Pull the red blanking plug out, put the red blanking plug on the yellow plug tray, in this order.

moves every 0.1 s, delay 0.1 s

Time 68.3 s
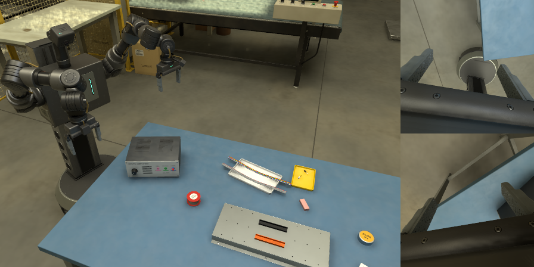C537 R380704498500600500568500574110e321634523 L459686593500600500432500426110e418626642

hold
R500498500 L500498500
R500493500e500493500 L500493500e500493500
R500486500e500486500 L500486500e501486501
R500479500e500479500 L500479501e501479501
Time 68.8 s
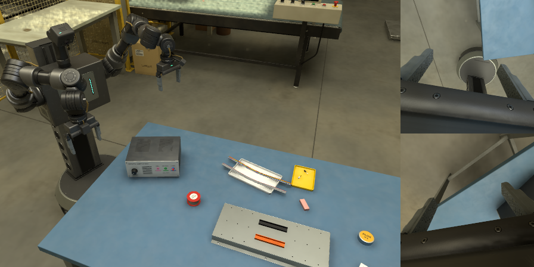C537 R380701498500600500568500574110e321632523 L460683593500600500432500426110e418623642

R499474501e501476502 L499474501e497477497
R500472500e501475503 L499472500e495476495
R500475500e501477502 L500475500e497477497
R500477500e501478500 L500477500e499478499
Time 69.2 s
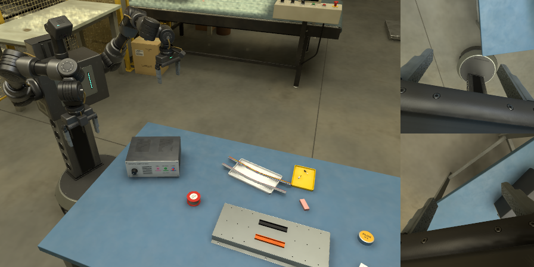C537 R379691498500600500568500574110e321622524 L459673593500600500432500426110e417614640

R500478500e500478500 L500478500e500478500
R500477500e500478500 L500477500e500478499
R500478501e500478500 L500478500e500478500
R500478500e500478500 L500478500e500478500
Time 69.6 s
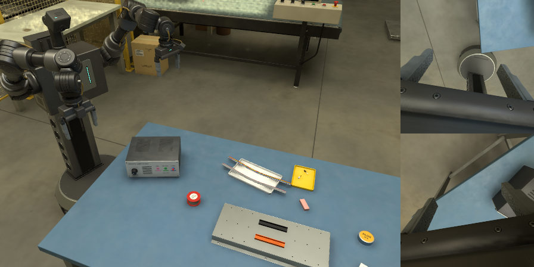C537 R380682498500600500568500574110e321614524 L459664593500600500432500426110e417605640

R500479500e500478500 L500479500e500478500
R500478500e500478500 L500478500e500478500
R500479500e500478499 L500478500e501478501
R500477500e500477499 L500477500e500477500
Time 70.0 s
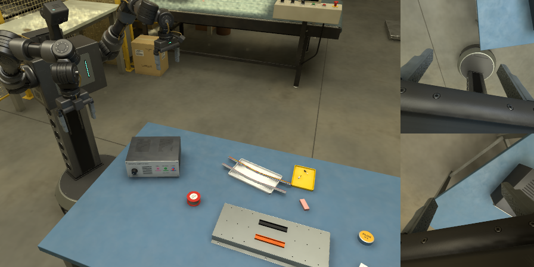C537 R380672498500600500568500574110e321605524 L459654593500600500432500426110e417596640

R499479500e499478498 L500479500e502477502
R500483500e498479496 L500483500e506479505
R500490500e498487496 L500490500e506486505
Le503494503
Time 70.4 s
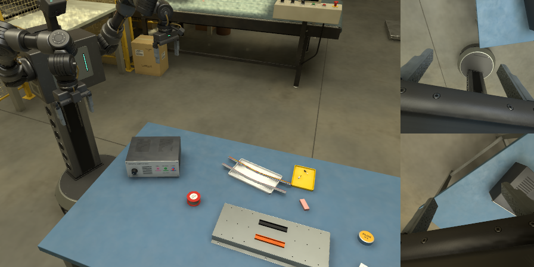C537 R380666498500600500568500574110e321597523 L459648593500600500432500426110e419588642

L500500500
hold
R499499500
hold
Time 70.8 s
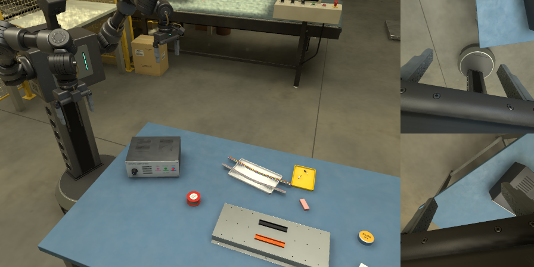C537 R380666498500600500568500574110e321597523 L460648593500600500432500426110e419588642

hold
B502500507
B506500518
B511500532
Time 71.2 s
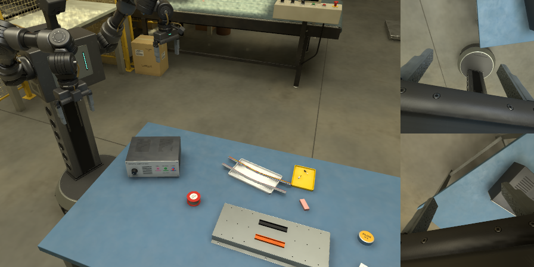C537 R385666499500600500565500576110e324597522 L462648597500600500435500424110e419588644

R504500501 L503501502 B515501544
B519501555
R503500502 B521501562
B524501569
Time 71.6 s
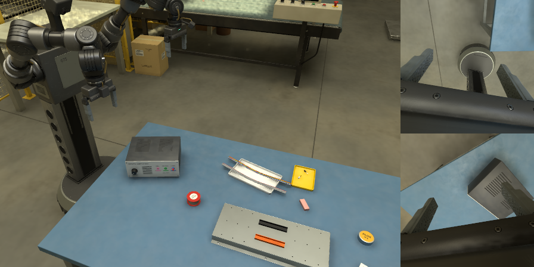C537 R411666507500600500553500585110e349597522 L473648616500600500447500415110e424588656

R500500501 L499499501 B525502574
B526502577
L501501502 B526502575
B525502572
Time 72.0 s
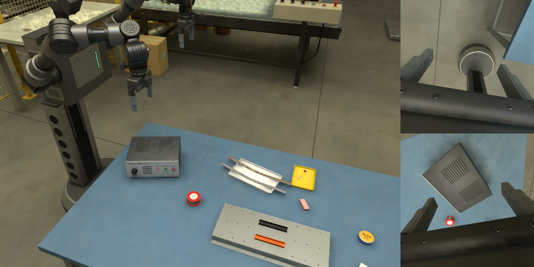C537 R452666531500600500530500595110e383597527 L484648651500600500470500405110e426588676

B523502568
B521501561
B518501551
L499499499 B515501542
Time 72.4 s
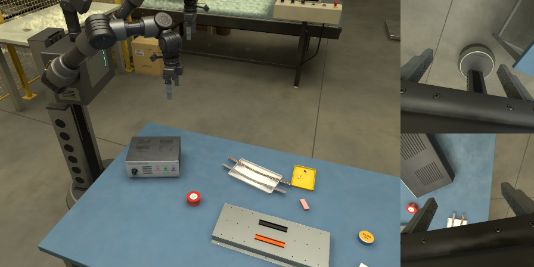C537 R473666550500600500515500599110e410597538 L486648674500600500485500401110e425588691

B510501531
R498499499 B505500516
R497499497 L498498497
hold
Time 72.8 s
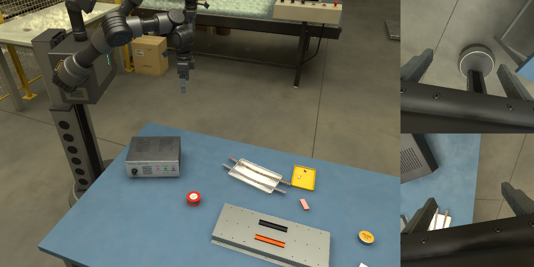C537 R480666558500600500509500600110e418597542 L486648683500600500491500400110e424588696

L499499497
hold
hold
hold
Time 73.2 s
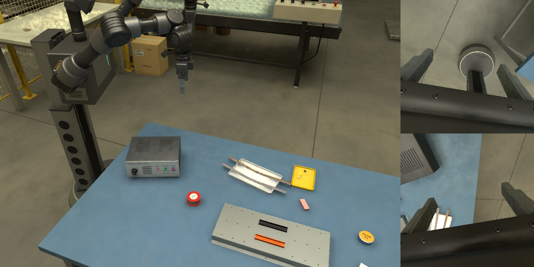C537 R480666558500600500509500600110e418597542 L486648682500600500491500400110e424588696

hold
hold
hold
hold
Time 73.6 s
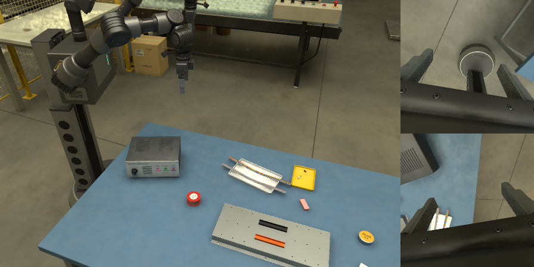C537 R480666557500600500509500600110e418597542 L486648682500600500491500400110e424588696

hold
R498505489500493500496e495497493
R496511476500486500490e492496484
R494517461500478500500e490499473
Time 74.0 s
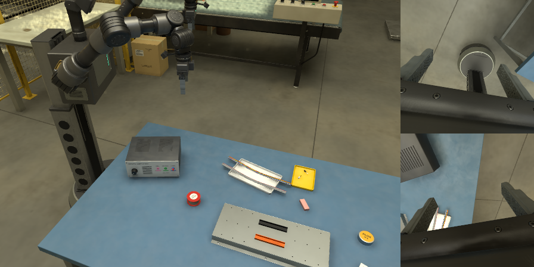C537 R480668553500600500500500600100e416596539 L486648682500600500491500400110e424588696

R493521453500473500493e492506465
R493524448500470500500e494513460
R493525448500469500493e494516461
R493525448500469500500e494518463
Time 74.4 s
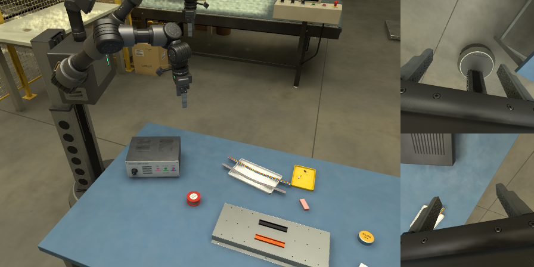C537 R476679531500600500457500590086e414600524 L486648682500600500491500400110e424588696

R492524448500469500493e494518466
R492523448500469500500e494519467
R492524448500469500493e494518471
R493524448499469500500e494520473
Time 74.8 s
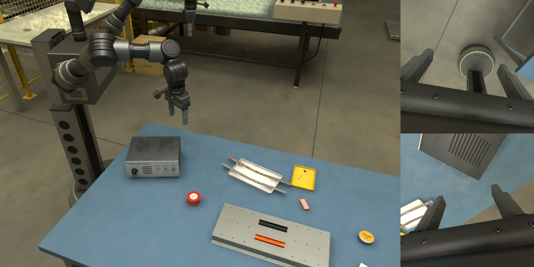C537 R474687513500600501427499568072e411608511 L486648682500600500491500400110e424588696

R493524448499468500500e495522475
R493524448499468500500e496524476
R493524448500469500500e497525479
R493522452500471500500e498522483
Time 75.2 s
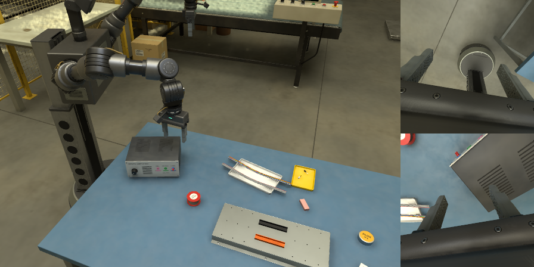C537 R471697493500600500405500531072e410617502 L486648682500600500491500400110e424588696

R494519457500474500497e499519488
R495515467499480500497
R497511478499486500497
R499505489
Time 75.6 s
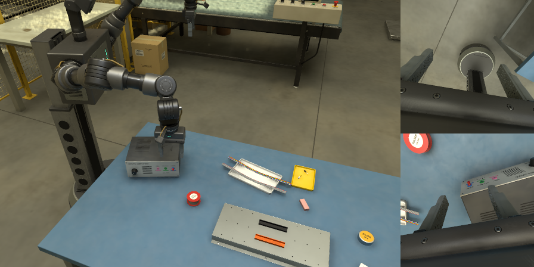C537 R469703479499600500400499503069e410623498 L486648682500600500491500400110e424588696

hold
R499499499500500499500
hold
hold
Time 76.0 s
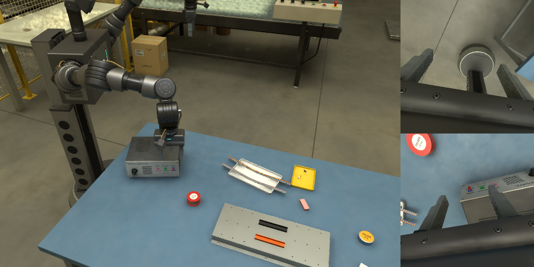C537 R469703477500600500400500501069e409623498 L486648682500600500491500400110e424588696

R500500501
hold
hold
hold
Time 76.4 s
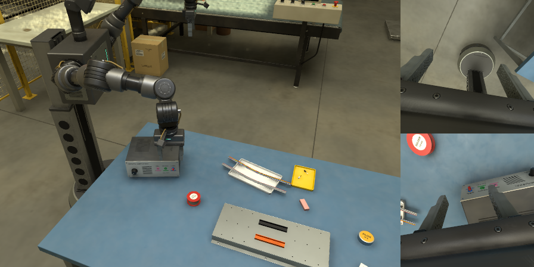C537 R469704478500600500400500501069e409623498 L486648682500600500491500400110e424588696

hold
R500514504500499501465e502512496
R500528508500499501460e502520492
R500539509500499501460e500526489
R501540508500499500460e500527489
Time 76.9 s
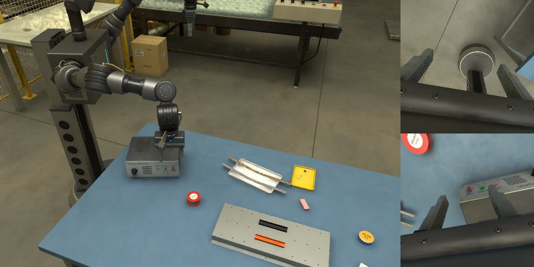C537 R469710480499600500400499500061e410629495 L486648682500600500491500400110e424588696

R500534506500500500468
R500525505
R500515503500500499500
R499509502
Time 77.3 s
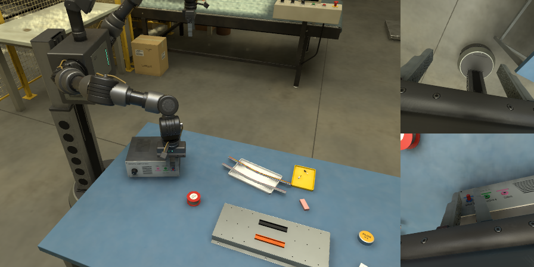C537 R469724482499600500400499500022e411637493 L486648682500600500491500400110e424588696

hold
hold
R500500500
R500500500500500500479
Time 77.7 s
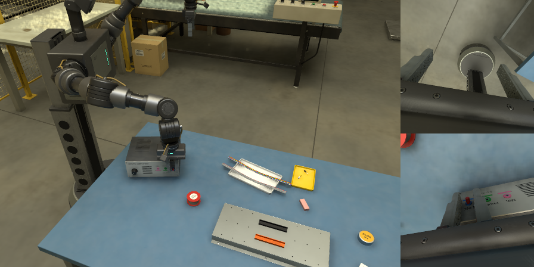C537 R469725482500600500400500499022e410637492 L486648682500600500491500400110e424588696

hold
hold
hold
hold
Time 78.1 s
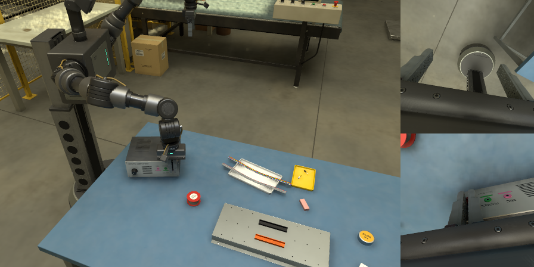C537 R469725482500600500400500499006e410637492 L486648682500600500491500400110e424588696

hold
R500500499
R500500495
R500499491
R500499486
R500499484
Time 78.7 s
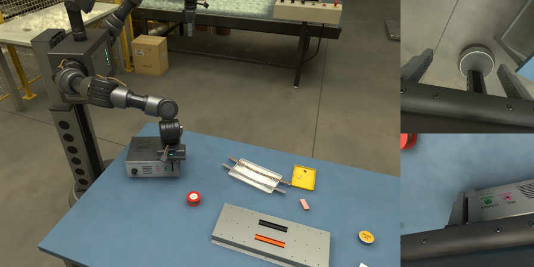C537 R469725480499600500400499499006e411638493 L486648682500600500491500400110e424588696

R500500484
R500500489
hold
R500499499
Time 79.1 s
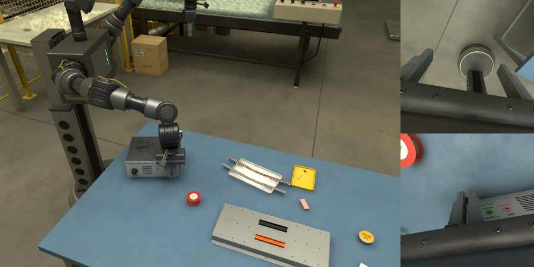C537 R469725475500600500400500499006e411638493 L486648682500600500491500400110e424588696

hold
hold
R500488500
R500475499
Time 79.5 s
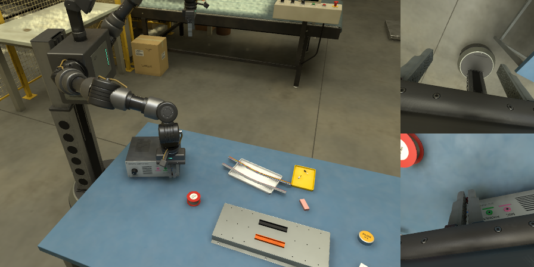C537 R469724475500600500400500499006e411638493 L486648682500600500491500400110e424588696

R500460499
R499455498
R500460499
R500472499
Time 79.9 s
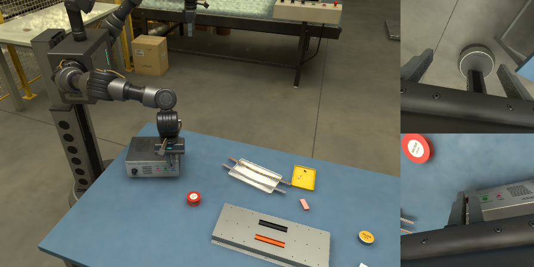C537 R469707474500600500400500499006e411630496 L486648682500600500491500400110e424588696

R500487499
hold
hold
hold
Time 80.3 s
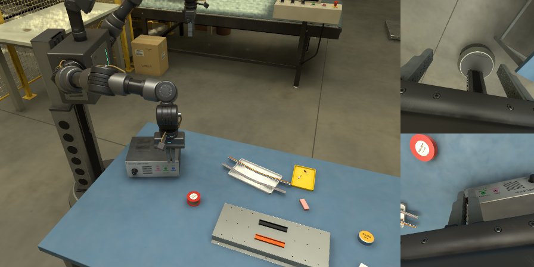C537 R469704474500600500400500499006e412628497 L486648682500600500491500400110e424588696

hold
B500500502
B500500509
B500500519
B500500529
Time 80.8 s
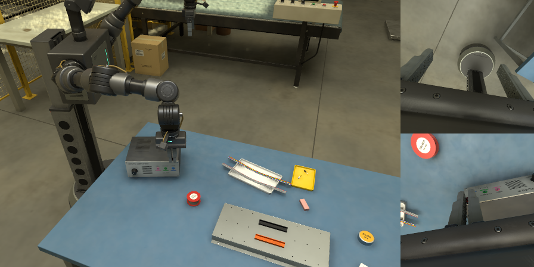C537 R473705477500600500400500497006e415628499 L484648685500600500494500400110e422588698

R501498503 L500501503 B500500538
B500500547
R501499502 L499500502 B500500554
B500500562
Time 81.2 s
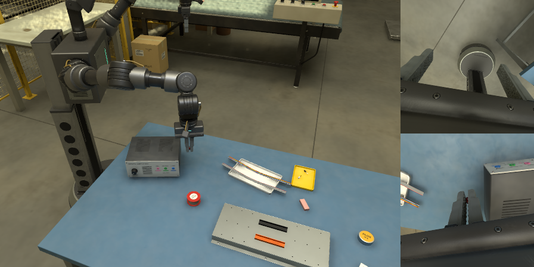C537 R492704498500600500401500483006e432628511 L475648705500600500507500400110e411588709

R500500501 B500500567
L499500502 B500500573
L499500502 B500500576
R500499501 B500500579
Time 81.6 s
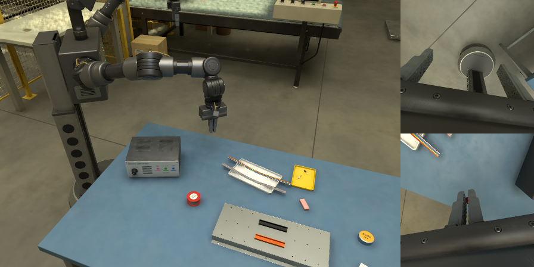C537 R517704534500600500407500462006e455628535 L455648733500600500528500404110e392588724

B500500581
B500500582
B500500581
B500500577
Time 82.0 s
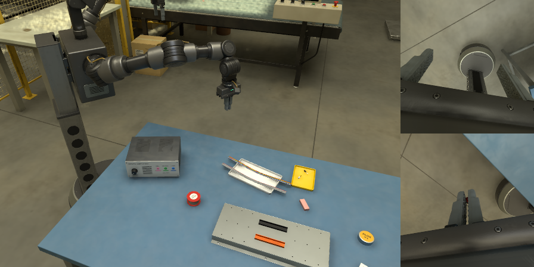C537 R534704580500600500419500441006e474628566 L426648759500600500551500414110e367588734

B500500576
B500500571
B500500565
B500500557
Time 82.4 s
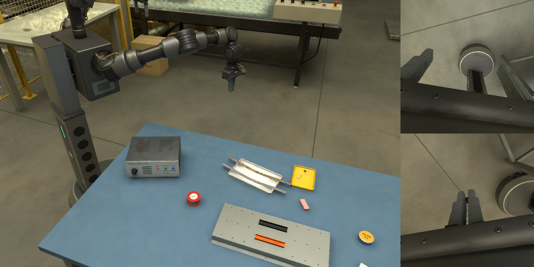C537 R539704624500600500434500425006e484628597 L396648775500600500568500427110e343588738

B500500550
R500500498 B500500543
L501499499 B500500534
R500500498 B500500524
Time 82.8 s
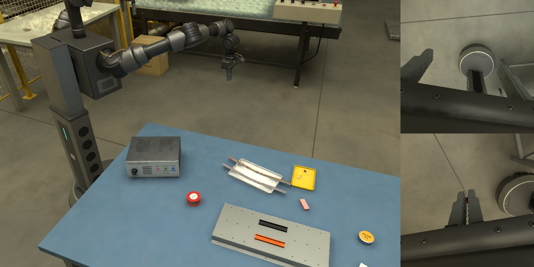C537 R538704652500600500445500417006e487628616 L374648781500600500578500437110e329588738

L501500499 B500500514
R501500497 L502500498 B501500505
B504500497
B508500492
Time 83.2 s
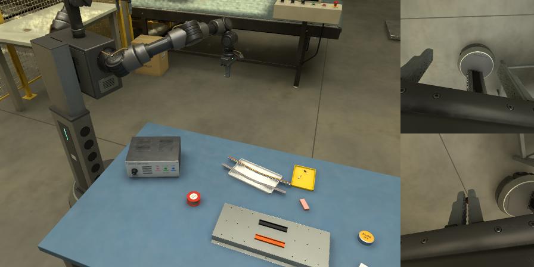C537 R538704655500600500446500416006e487628619 L373648782500600500578500438110e327588738

B513500488
L501501502 B518500484
B523499479
R501501500 L502500501 B528499475
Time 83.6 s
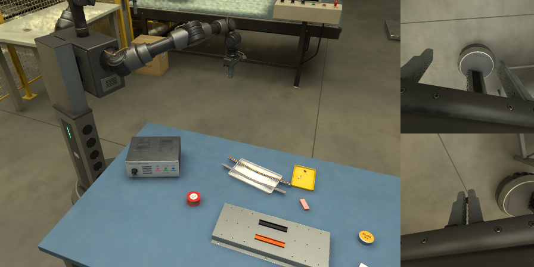C537 R543704651500600500442500419006e491628618 L385648786500600500575500434110e337588744

L502500499 B533499472
B538499469
L501501501 B542499464
R500500500 B546498460
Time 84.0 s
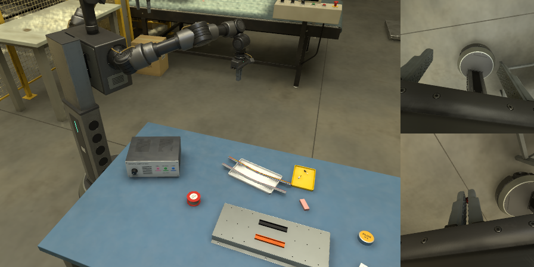C537 R555704643500600500435500424006e500628615 L410648792500600500569500427110e359588756

B549498456
B553498453
B557497451
L501500500 B560497448
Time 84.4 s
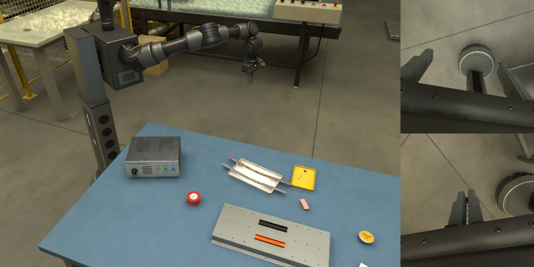C537 R570704628500600500424500435006e512628609 L448648797500600500558500418110e392588768

R501501500 B563497447
B565496444
L501500499 B568496440
B570496440
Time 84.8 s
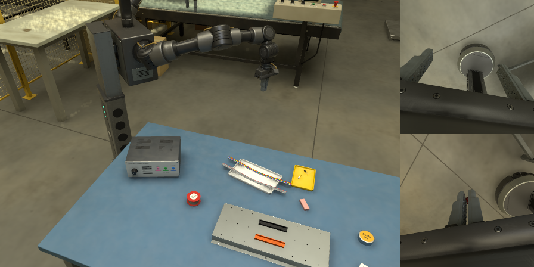C537 R588704606500600500413500450006e525628599 L501648796500600500541500409110e435588777

B572496439
B573495436
R500500499 B574495436
R499500498 B575495436
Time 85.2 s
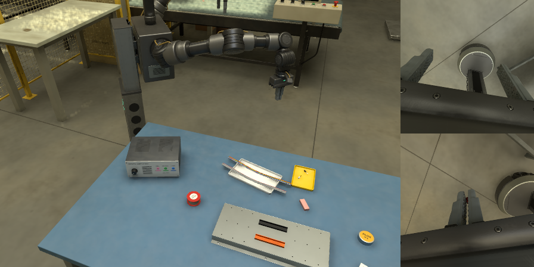C537 R600704584500600500406500466006e538628587 L547649786500600500525500403110e484588778

B576495436
B576495435
B574495437
B573495437
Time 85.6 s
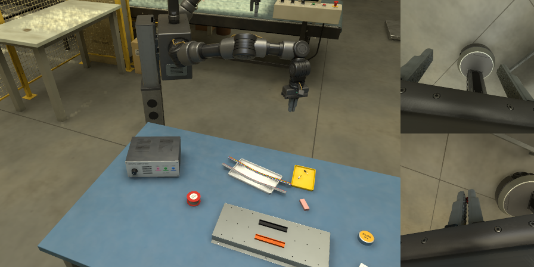C537 R609704557500600500401500485006e549628571 L597649764500600500505500400110e533588769

B574495437
B572495439
B570496441
B568496442
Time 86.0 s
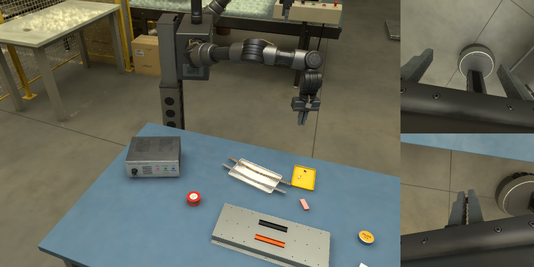C537 R612704526500600500400500506006e556628554 L644649731500600500484500401110e578588752

B566496444
B563496446
B559497450
R500500500 B556497453
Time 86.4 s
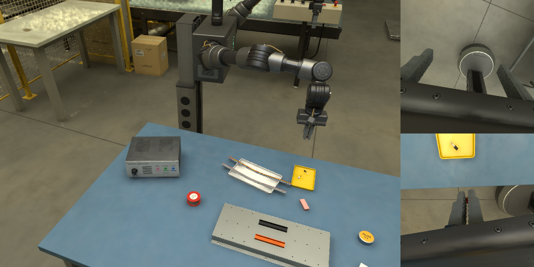C537 R610704504500600500402500521006e559628539 L672649702500600500469500405110e615588730

L498499501 B553497456
B550498460
L499499501 B545498464
B541498467
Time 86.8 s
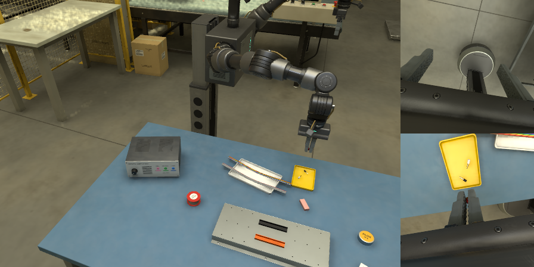C537 R606704485500600500406500534006e560628526 L694648673500600500457500410110e640588708

B537499471
R499499501 B532499477
L499499502 B527499479
B522499483
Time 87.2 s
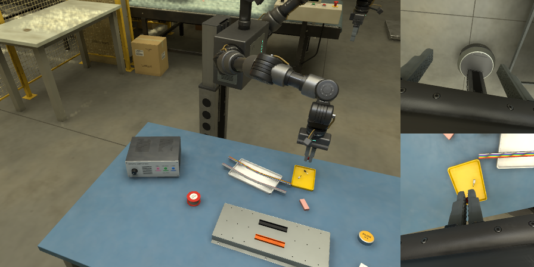C537 R601704473500600500409500542006e559628518 L706648653500600500449500414110e656588692

R500499501 L499499502 B518500488
B513500492
B508500494
hold
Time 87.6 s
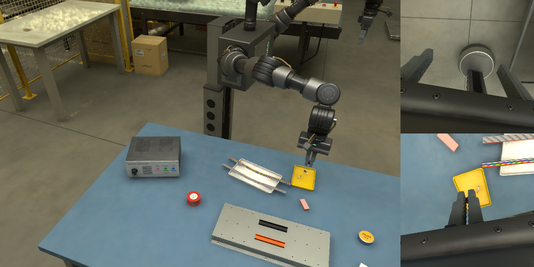C537 R602704468500600500410500544006e561628515 L711648646500600500447500415110e661588686

hold
hold
hold
hold
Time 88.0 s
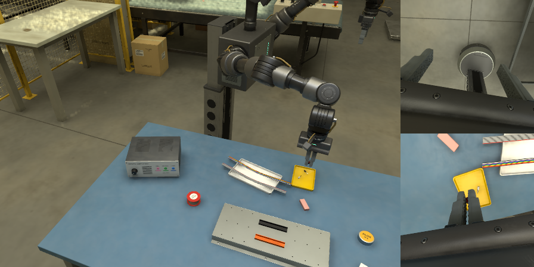C537 R601704468500600500411500545006e561628515 L710648646500600500447500415110e662588686

hold
hold
hold
R504504506
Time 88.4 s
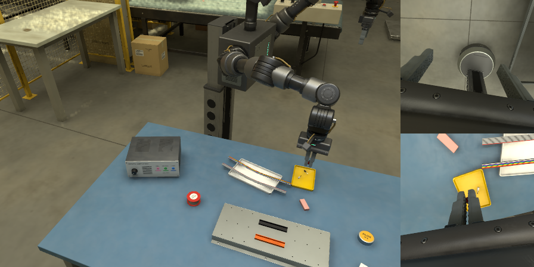C537 R601704468500600500411500545006e560628515 L710648645500600500447500415110e662588686

R509512511
R510528512
R509542510
R505548507500500499500
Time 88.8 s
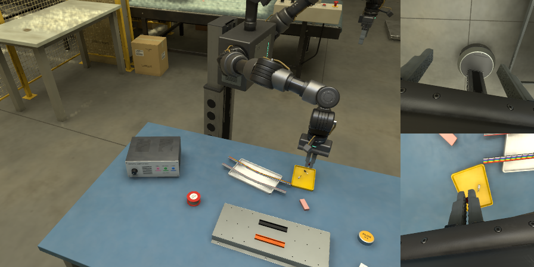C537 R604714472499600500411499545006e559633513 L710648645500600500447500415110e662588686

R503543504
R501535502
R501527501
R501519501
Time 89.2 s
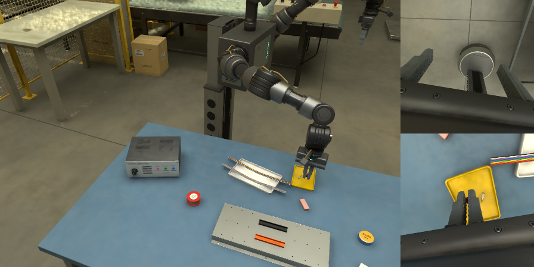C537 R605730473500600500411500545006e559641511 L710648645500600500447500415110e662588686

R500513500
R500506500
hold
hold
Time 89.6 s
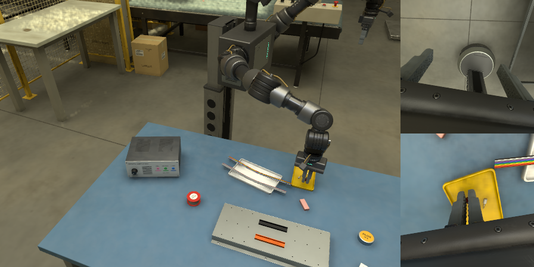C537 R605732473500600500411500545006e559643510 L710648645500600500447500415110e662588686

hold
R500500500
hold
R499503500
R499506501500500501500
R500509501
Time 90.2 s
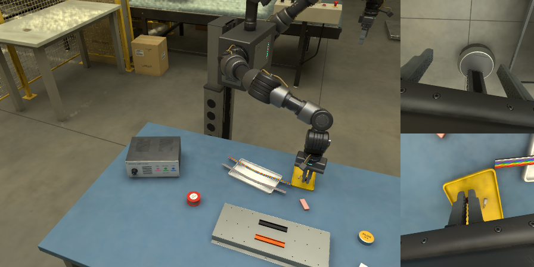C537 R605733473500600500411500545006e559644510 L710648645500600500447500415110e662588686

R501509500
R500507500
R499504500
R499501500500500500514
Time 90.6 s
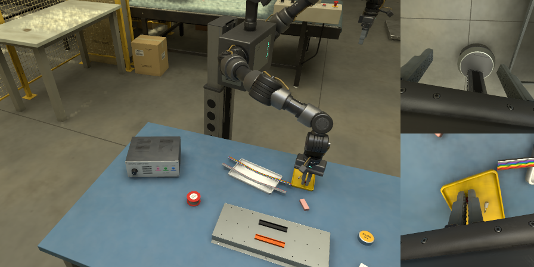C537 R605736473499600500411500545006e560646510 L710648645500600500447500415110e662588686

R500500500
hold
hold
R500497500
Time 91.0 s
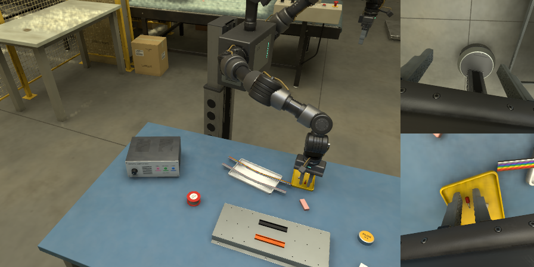C537 R605737473499600500411499545020e560646510 L710648645500600500447500415110e662588686

R500491500
R500480501500500500511
R499467502
R499455504500500500520
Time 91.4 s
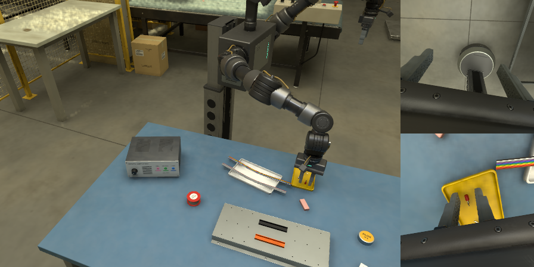C537 R605732473499600500411500545031e559642511 L710648645500600500447500415110e662588686

R498448507
R498452509500500500515
R498462510
R498476508
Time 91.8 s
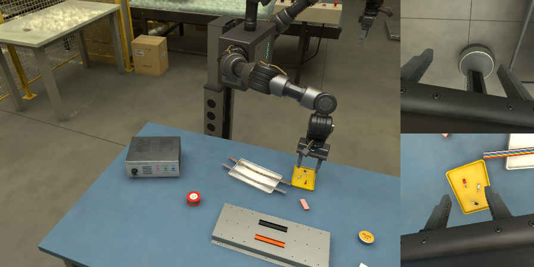C537 R604713476500600500411500545060e555631512 L710648645500600500447500415110e662588686

hold
R499498501
hold
hold
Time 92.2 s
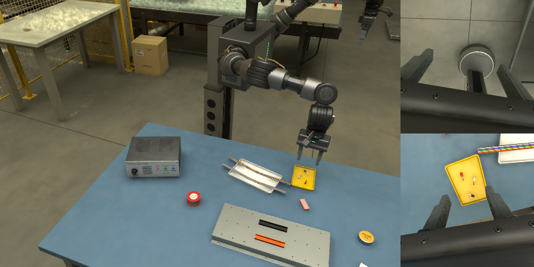C537 R604708478500600500411500545060e555630513 L710648645500600500447500415110e662588686

hold
hold
hold
hold
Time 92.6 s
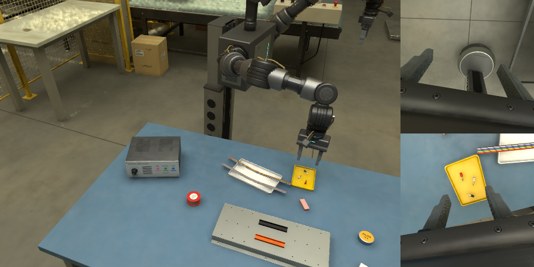C537 R604708478499600500411500545060e555630513 L710648645500600500447500415110e662588686

hold
hold
hold
hold
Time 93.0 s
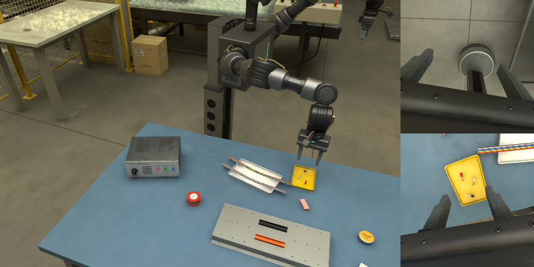C537 R604708478499600500411500545060e555630513 L710648645500600500447500415110e662588686

done
